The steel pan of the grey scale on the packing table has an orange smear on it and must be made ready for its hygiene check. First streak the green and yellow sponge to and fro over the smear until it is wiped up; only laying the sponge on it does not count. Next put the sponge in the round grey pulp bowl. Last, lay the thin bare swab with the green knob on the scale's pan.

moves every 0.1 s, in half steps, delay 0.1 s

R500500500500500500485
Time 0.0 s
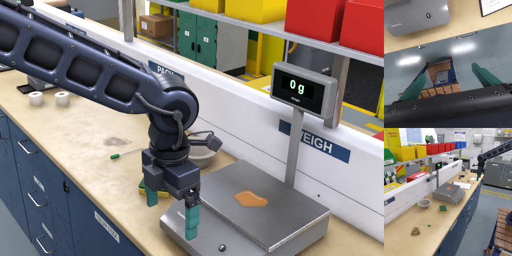C526 R491629414500600500562500422110e383516380

R499502508500502500500
R496504518500504500500
R493512545500510500500
R489520572500514500500
R484528603500520500500
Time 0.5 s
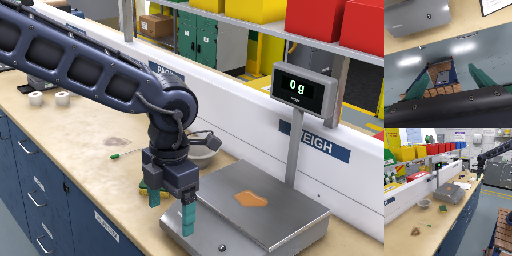C526 R490629416500600500561500421095e384516380

R481534623500526500500
R480536636500528500500
R478540641500530500500
R477540643500530500500
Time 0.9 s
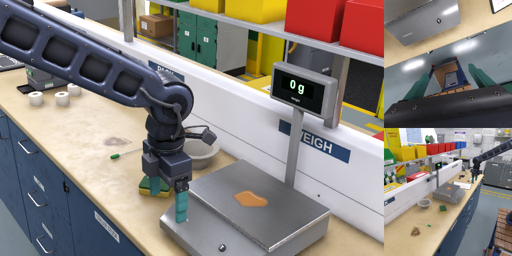C526 R488635436500600500549500413095e391517385

R478540646500530500500
R478540646502530501500
R478540646502530501500
R478540646503530499500
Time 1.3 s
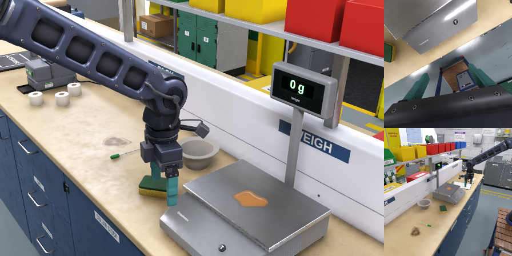C526 R484641458500600499535499406095e400519394

R478540646501530498500
R476540645501530498500
R476542645500530500500
R477544643502530501500
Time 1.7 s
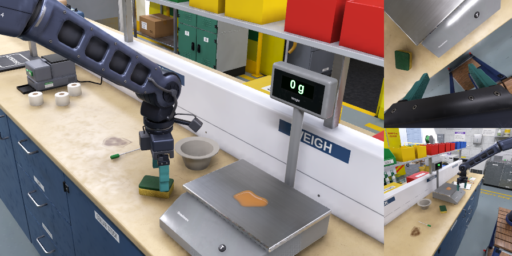C526 R481646477500600499521499402095e406522402

R479546644502530501500
R478552641502530501500
R479558640500530500500
R478566635500532500500
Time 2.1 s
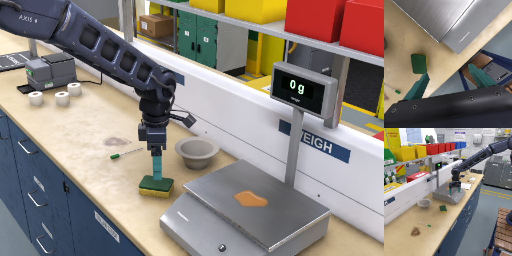C526 R478654502500600500503500400095e415529419

R480574631501532498500
R480580621501530498500
R483584606501526498500
R486574584500522500500
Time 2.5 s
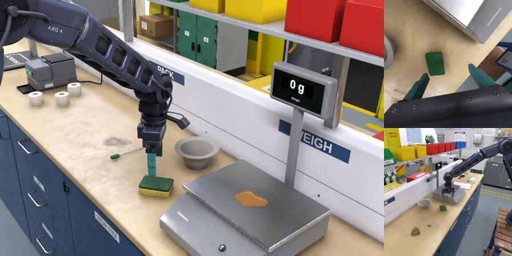C526 R475664520500600499488499401095e419536432

R491560558502516501500
R495538535502510501500
R496522518
hold
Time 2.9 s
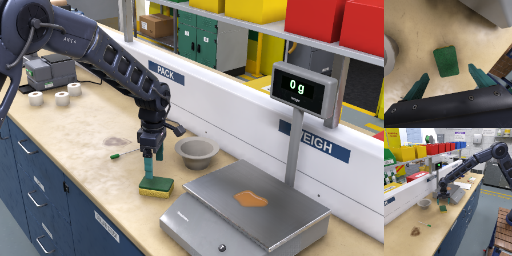C526 R473674531500600500478500402095e422543443

R500502504501502498500
hold
R500500500
R500500500500500500500
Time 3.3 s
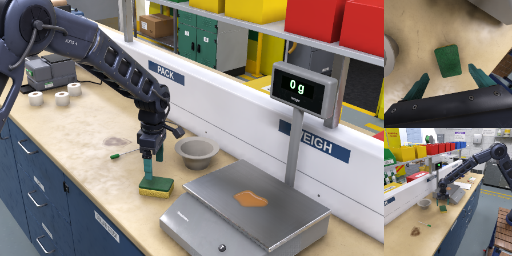C526 R473675532500600500477500403095e422543444

hold
hold
R503504497
R509514495
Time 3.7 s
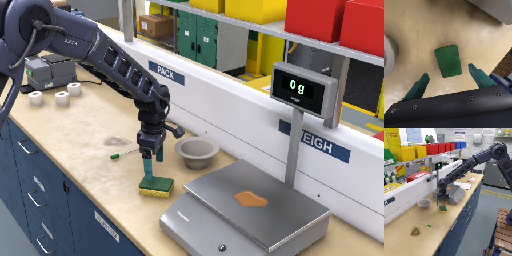C526 R473675532500600500477500403095e422543444

R517530492
R527550488e531522510
R530564487
R530570487
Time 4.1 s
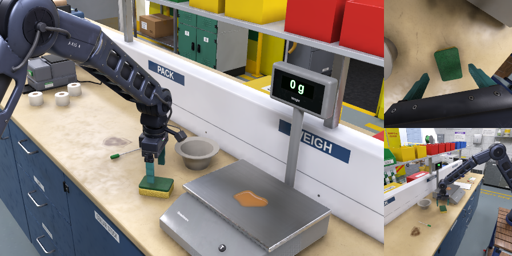C526 R476680531500600500477500403095e426546445

R522562490
R517552492
R511534496
R505520498
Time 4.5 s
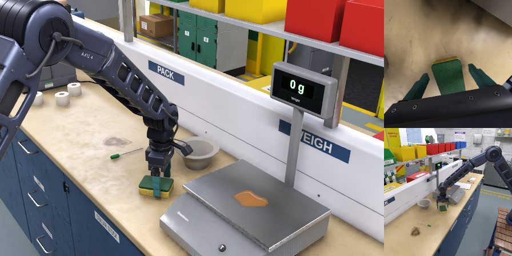C526 R479689529500600500477500403095e429549447

hold
R500502500500500500460
R500500500500500500460
R500500500500500500460
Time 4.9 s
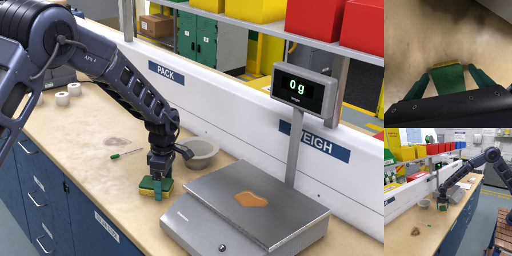C526 R480691529500600500477500403095e430551448

R500500500500500500460
R500500500500500500480
hold
hold
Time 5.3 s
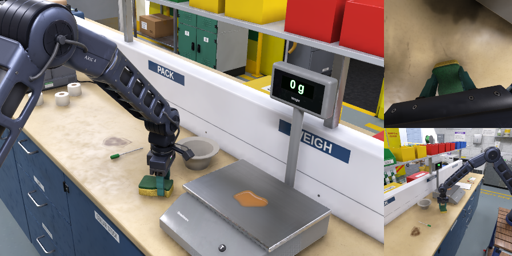C526 R480691529500600500477500403046e430551448

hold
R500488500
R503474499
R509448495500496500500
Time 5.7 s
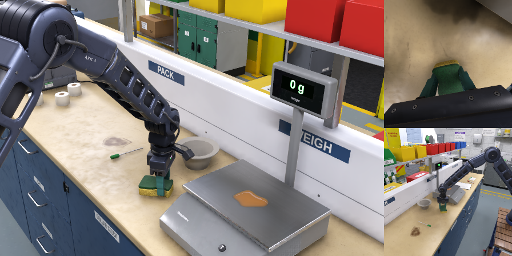C526 R480691529500600500477500403046e430550448

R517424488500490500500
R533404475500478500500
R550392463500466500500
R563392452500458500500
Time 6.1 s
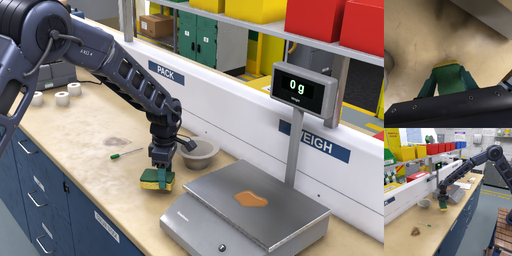C526 R483680527500600500483500401057e429545441

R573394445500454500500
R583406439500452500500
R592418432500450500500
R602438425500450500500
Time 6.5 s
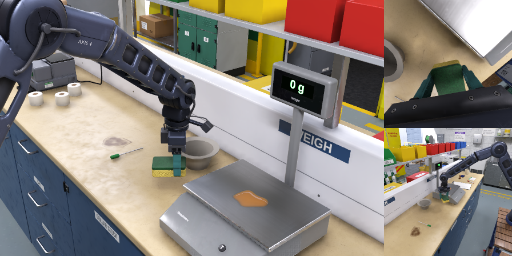C526 R492665520500600500504500400064e430541433

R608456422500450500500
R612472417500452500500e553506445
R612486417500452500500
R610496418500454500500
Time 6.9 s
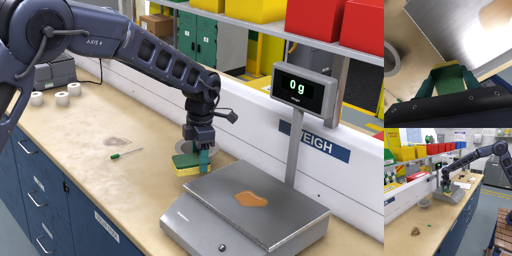C526 R510657507500600500533500406046e438541422

R602504425498456499500
R583514439498458499500
R563520454500464500500
R537522473500474500500
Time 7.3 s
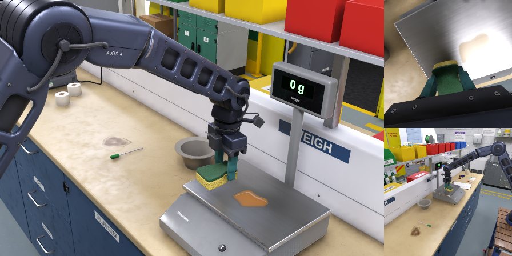C526 R525658496500600500554500416046e446543417

R520524485500484500500
R509518495
hold
hold
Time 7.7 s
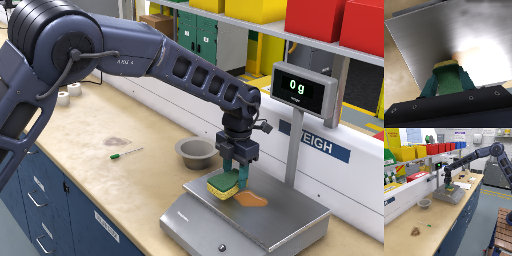C526 R529661493500600500562500422046e449545416

hold
hold
R500512500
R500524500
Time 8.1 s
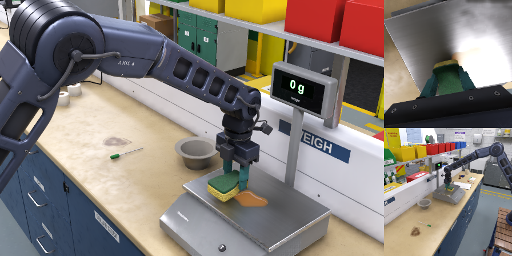C526 R529661493500600500562500422046e449545416

R500530500
R502526496
R511518485
R527510470
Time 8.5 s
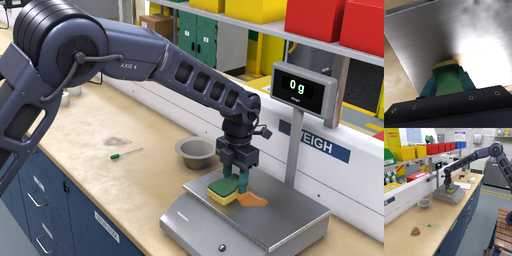C526 R529665493500600500562500422046e450546417

R545506448
R563504430
R575504417
R579504413
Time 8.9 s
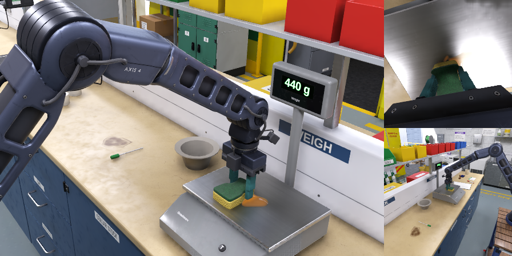C526 R534666488500600500562500422046e452547414

R572504423
R557504438
R528504471
R499504506
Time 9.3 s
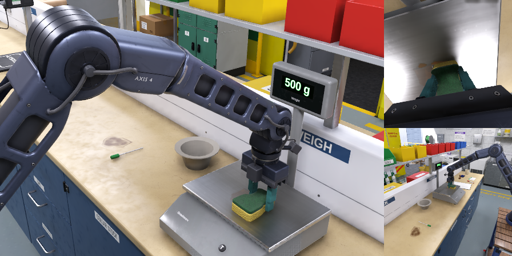C526 R545666476500600500562501422046e456548410

R471502544e494500517
R452502573
R438502593
R434502597
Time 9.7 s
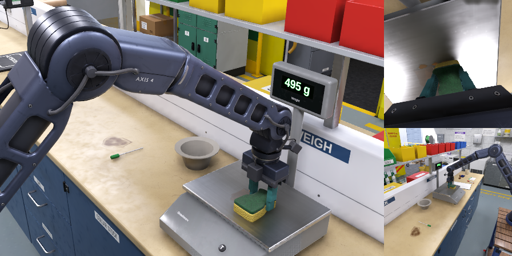C526 R542666481500600500562500422046e455549413

R441502587
R453502569
R481502533
R508502497
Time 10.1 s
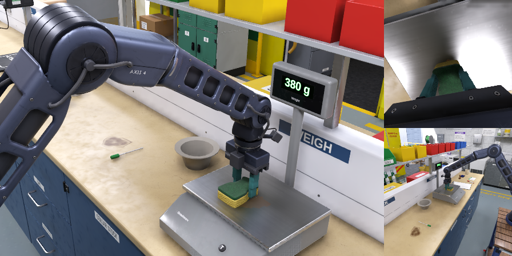C526 R534666493500600500562500422046e453549418

R537502462
R559502437
R574502419
R579502413
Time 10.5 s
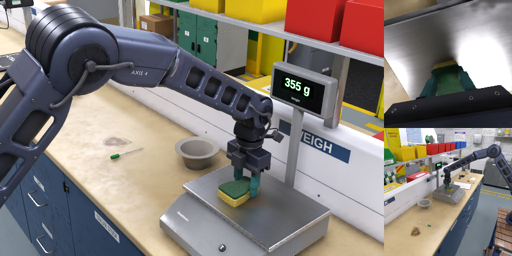C526 R539666488500600500562500422046e455550415

R570504422
R557502438
R528502473
R499502508
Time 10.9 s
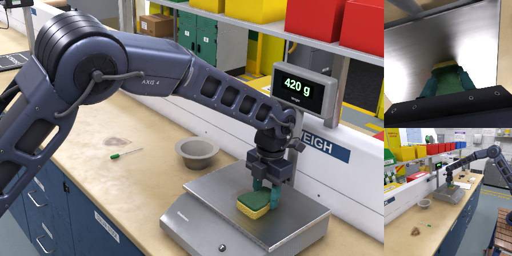C526 R549666477500600500562500422046e459551411

R470502548
R451502574e486500531
R439502591
R436502594
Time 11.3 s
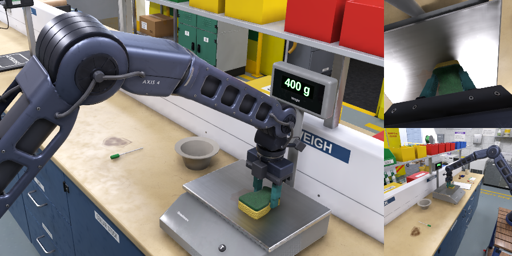C526 R545666483500600500562500422046e457551414

R439502586
R452502568
R478502534
R506502496
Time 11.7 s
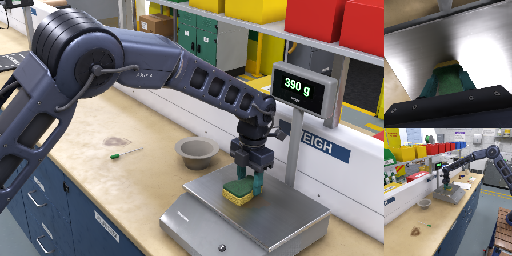C526 R537666495500600500562500422046e455551419

R532502458
R554502430
R566502413
R570502409
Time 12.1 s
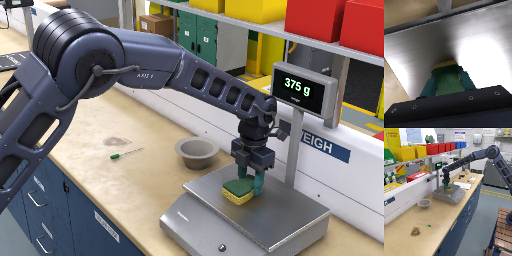C526 R541666490500600500562500422046e457551416

R562502416
R550502433
R523502469
R494502504
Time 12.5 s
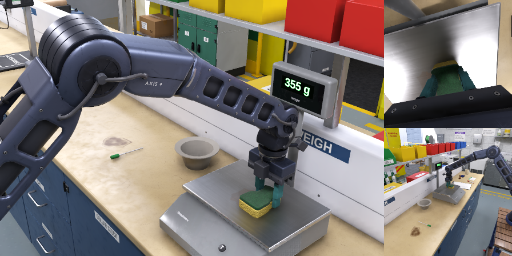C526 R549666479500600500562500422046e459552412

R463502543
R443502568
R431502585e478494534
R426502591
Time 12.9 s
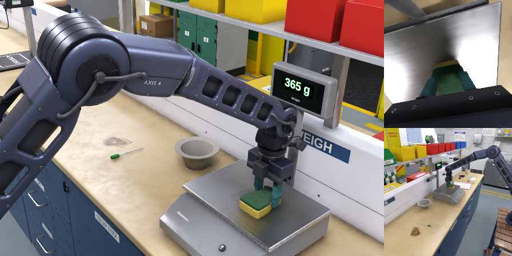C526 R546666484500600500562500422046e457551415

R425500593
R426494591
R429480589
R434464582
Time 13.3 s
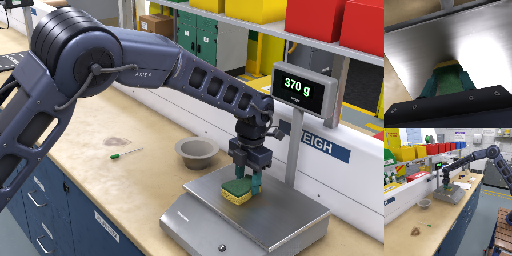C526 R535665497500600500562500422046e453550421

R440450574
R446446566
R459454552
R470466537
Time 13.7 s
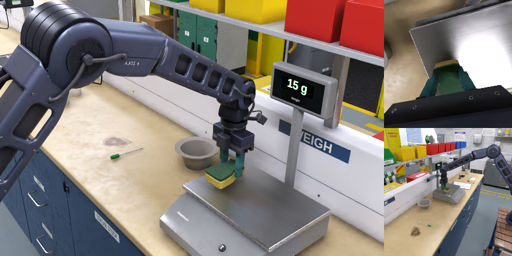C526 R525659509500600500562500422046e448548425

R484478521
hold
hold
hold
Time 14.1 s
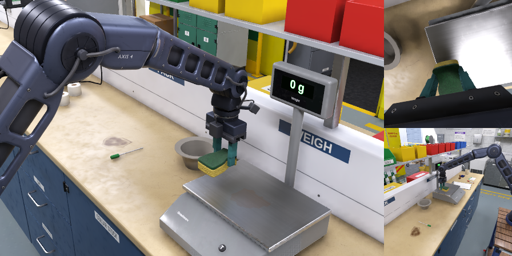C526 R523655512500600500562500422046e447548425

hold
R496500514504498495500
R495500531509496491500
R487500562515492482500
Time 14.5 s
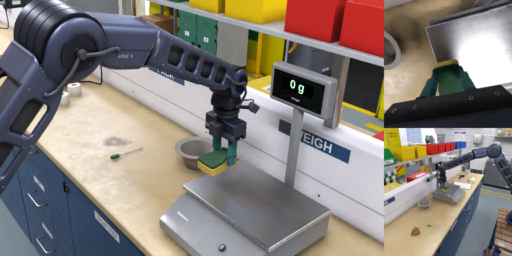C526 R523655513500600500562500422046e447548425

R483500591520488474500
R477498615527486469500
R474498626532484464500
R474496631536482464500
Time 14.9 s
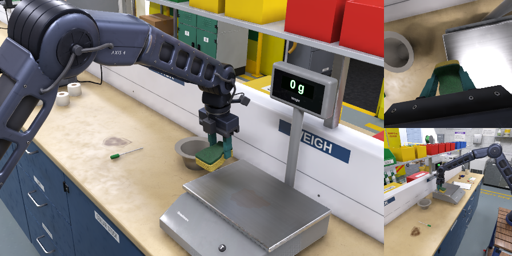C526 R521655524511599510566500425046e443547428

R472494634537482462500
R471494636538482465500
R471494636538482465500
R470494638540482465500
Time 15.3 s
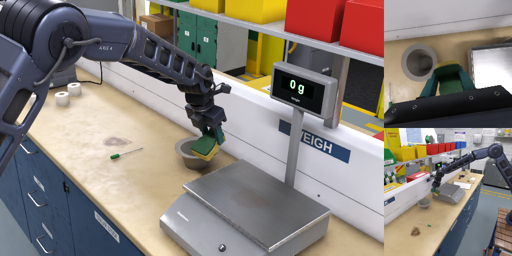C526 R516655547530590532573500432046e437546435

R469498635540482465500
R471510627541482468500
R473522613539482472500
R481528581532486477500
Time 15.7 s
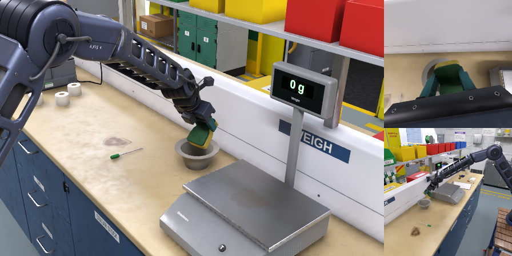C526 R512655565539577550579500438046e432548443

R486528551523490484500
R493522525
hold
hold
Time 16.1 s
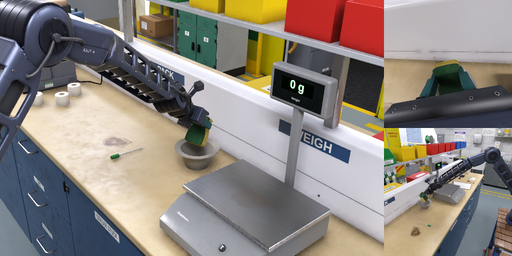C526 R510659575543565562582500443046e427551452

hold
hold
R500510500
R500524500
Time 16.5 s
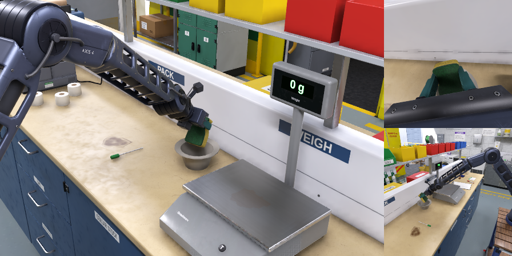C526 R510659576543564563583500444046e426552453

R500548500
R500566500
R500568500
R500558500
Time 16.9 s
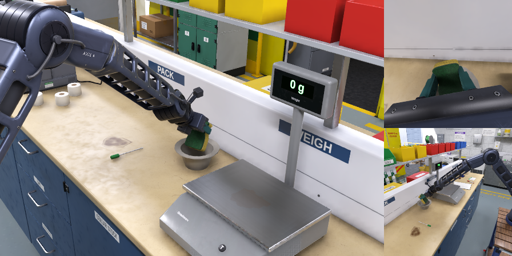C526 R510665576543564563583500444046e426554455

R498542499
R501532498500500500529
R498518499
R500510500
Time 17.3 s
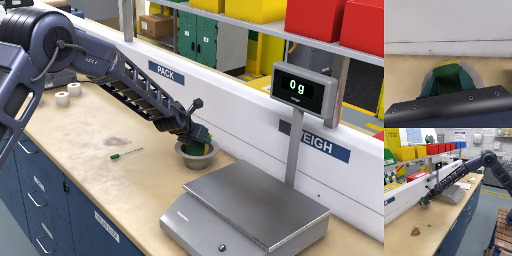C526 R510673576543564563583500444046e426558460

hold
hold
hold
hold
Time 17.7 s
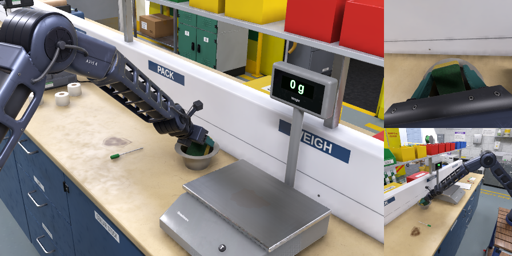C526 R510674576543564563583500444075e426558460

hold
R496490494
R492478490497500501500
R481456478494500504500
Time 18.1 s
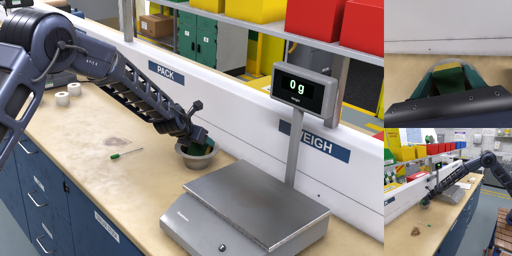C526 R509674576543564563583500444075e426557459

R471438472490500507500
R455436473487502509500
R441446480483504512470
R415466494477508516500e471468476
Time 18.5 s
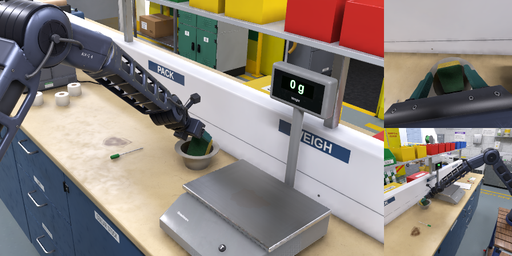C526 R505665572541569560582500443075e425550452

R395484505471512520500
R376496512467516525500
R363502517465518528500
R357504516464518530500
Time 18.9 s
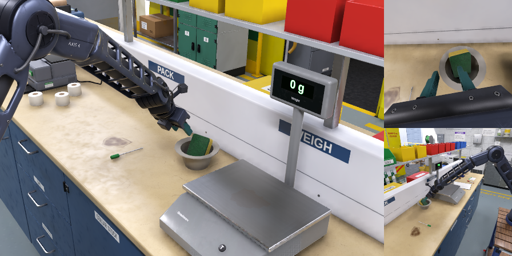C526 R489663572537581547579500438045e419547452

R351508518464518532500
R351514518464518532500
R352524516465518534500
R352536516465518534500
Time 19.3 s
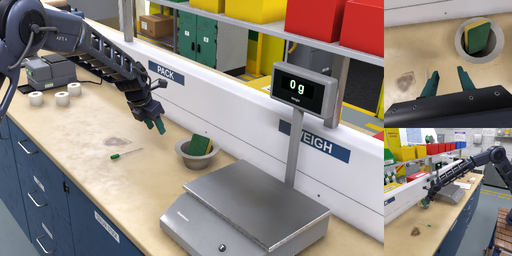C526 R470664575527591530573500432045e414548456

R359548515466518535500
R368556515469516534500
R384558513473516531500
R412550511480512524500
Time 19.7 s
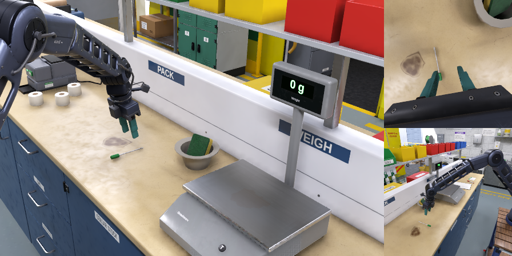C526 R446671578510599509565500424045e412556466

R438538507485508518500
R465524504
R484514502495502506500
R493504501
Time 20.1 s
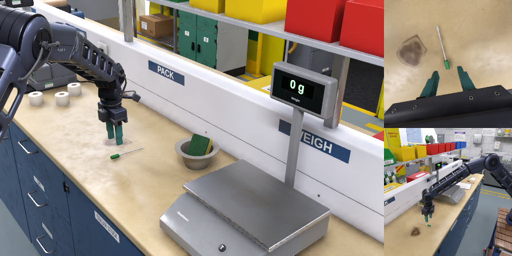C526 R436677579501600501562500422045e412560470

hold
hold
hold
R500510500
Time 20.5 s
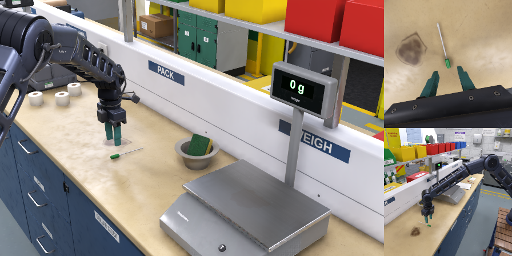C526 R435678579500600500562500421045e412561470

R500522500
R500544500
R500560500500502500500
R500566500
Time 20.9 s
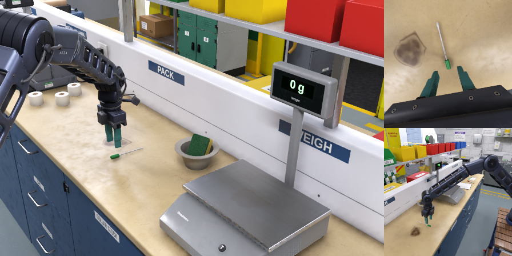C526 R435681579500600500562500421045e413563472

R500562500
R500552500
R500542500
R498526499
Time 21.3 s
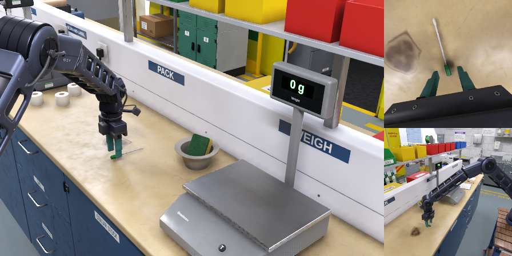C526 R435690579500600500561500421045e414566474

hold
hold
R500502500500500500464
hold
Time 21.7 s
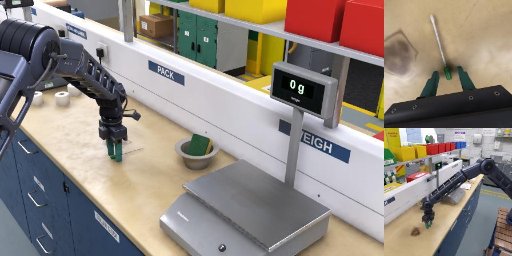C526 R435693579500600500561500421045e414567475

hold
hold
hold
hold
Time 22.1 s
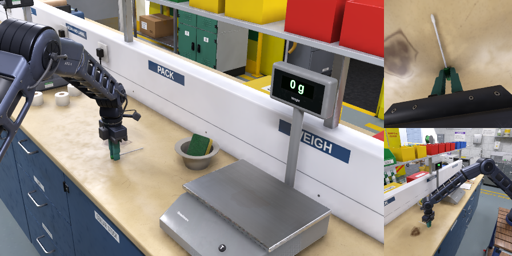C526 R435693579500600500561500421013e414567475

hold
hold
R500488500
R503472497
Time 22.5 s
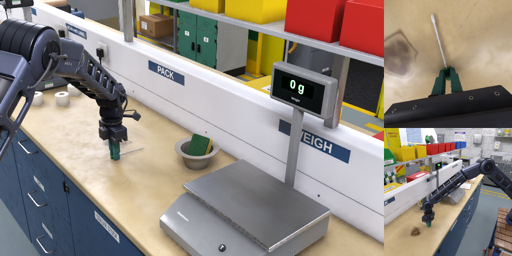C526 R435693579500600500561500421012e414567475

R513448486
R528428471
R551420446
R573422426
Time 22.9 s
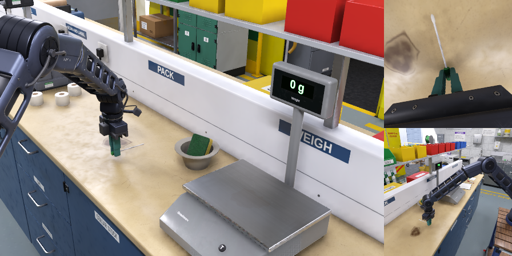C526 R437687577500600500561500421012e414564473

R588428412
R593434406e535442417
R595436402
R596436401
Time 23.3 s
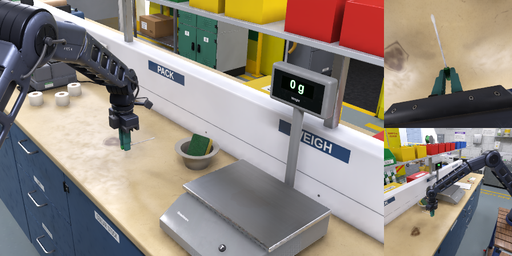C526 R448676565500600500561500421012e417554461

R596440399
R598442400
R600450396
R602452397
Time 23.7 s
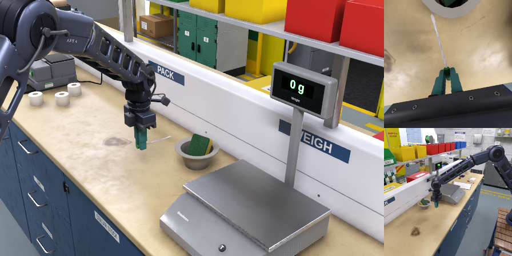C526 R463667550500600500561500421012e422547449

R602460395
R602466395
R603474393
R603478393
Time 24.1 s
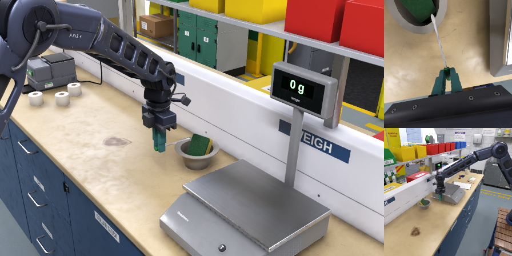C526 R479660534500600500561500421012e425542438

R606486392
R606490392
R607496390
R606498392
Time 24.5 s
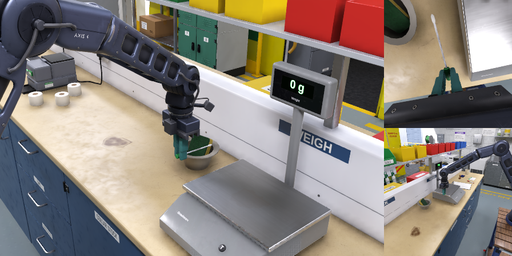C526 R497657516500600500561500421012e431539428

R606498392
R606498392
R607500390
R604504391
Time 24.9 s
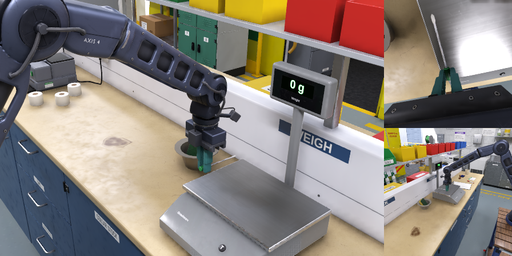C526 R511657501500600500561500421012e434539422

R599516398
R588528408
R565538433
R542542455
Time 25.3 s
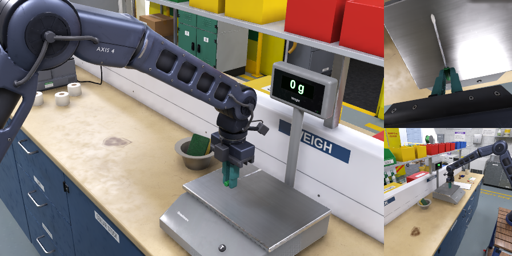C526 R528660484500600500561500421012e442541416

R521542477
R509538489
R504526495
hold
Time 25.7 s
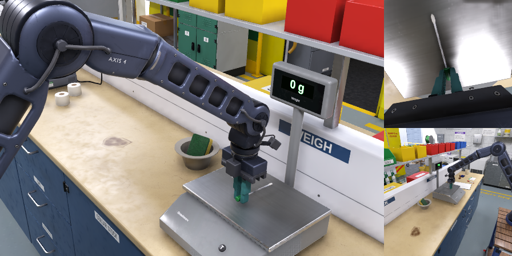C526 R532666480500600500561500421012e446543417

hold
hold
hold
R500500500500500500528
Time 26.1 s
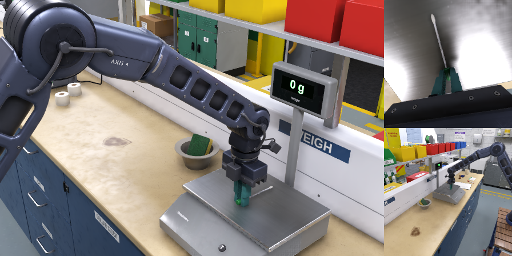C526 R532667480500600500561500421012e446543417

hold
hold
hold
hold
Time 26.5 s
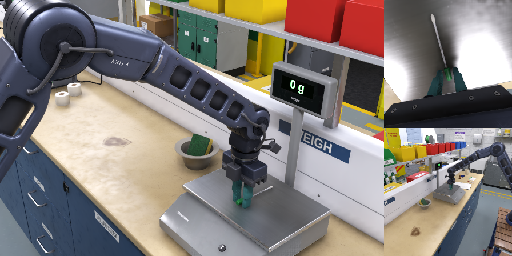C526 R532667480500600500561500421041e446543417

hold
R500498500
R500488500
R498474499500500500540
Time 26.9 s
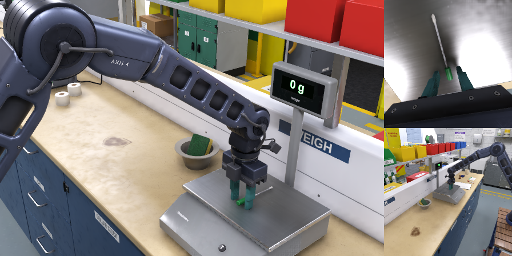C526 R532667480500600500561500421040e446543417

R493448497500500500540e481480478
R485424489500500500540
R464408473500500500540
R443406457500500500540
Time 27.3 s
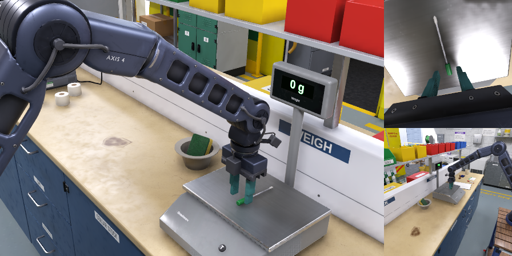C526 R531659479500600500561500421059e442539413

R429412444500500500540
R428424441
R439442450
R455460464
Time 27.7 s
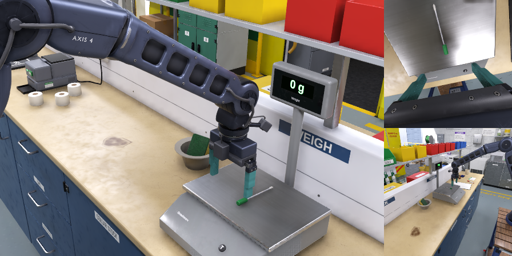C526 R522647472500600500561500421110e432532407

R472476481
hold
hold
hold
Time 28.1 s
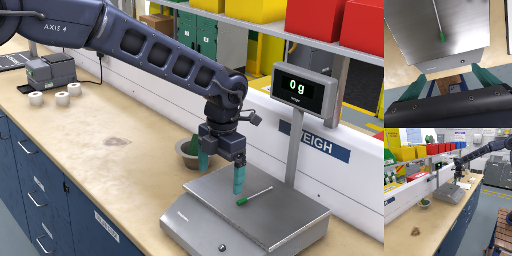C526 R517642468500600500561500421110e425528403

hold
hold
hold
hold
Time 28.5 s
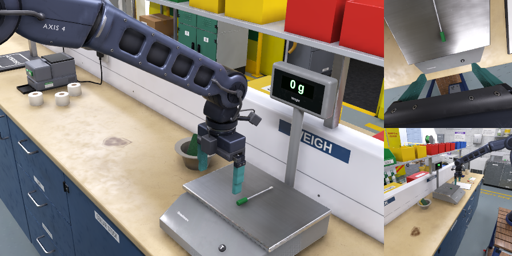C526 R516642468500600500561500421110e425528403

hold
hold
hold
hold
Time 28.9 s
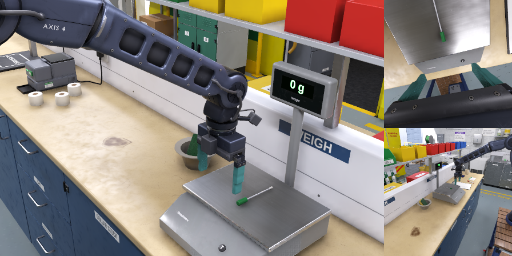C526 R516642468500600500561500421110e425528403

hold
hold
hold
hold
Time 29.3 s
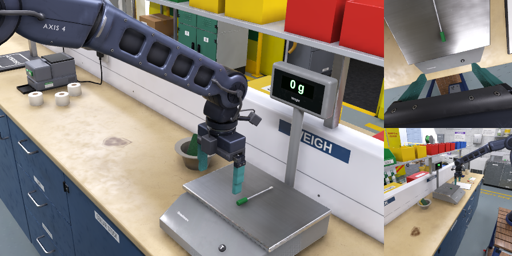C526 R516642468500600500561500421110e425528403

hold
hold
hold
hold
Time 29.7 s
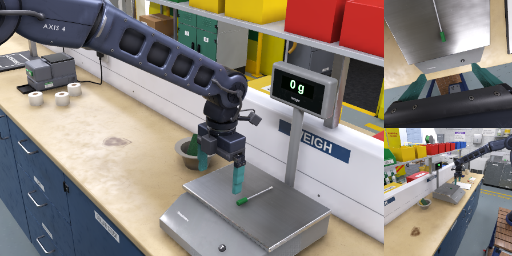C526 R516642468500600500561500421110e425528403

done
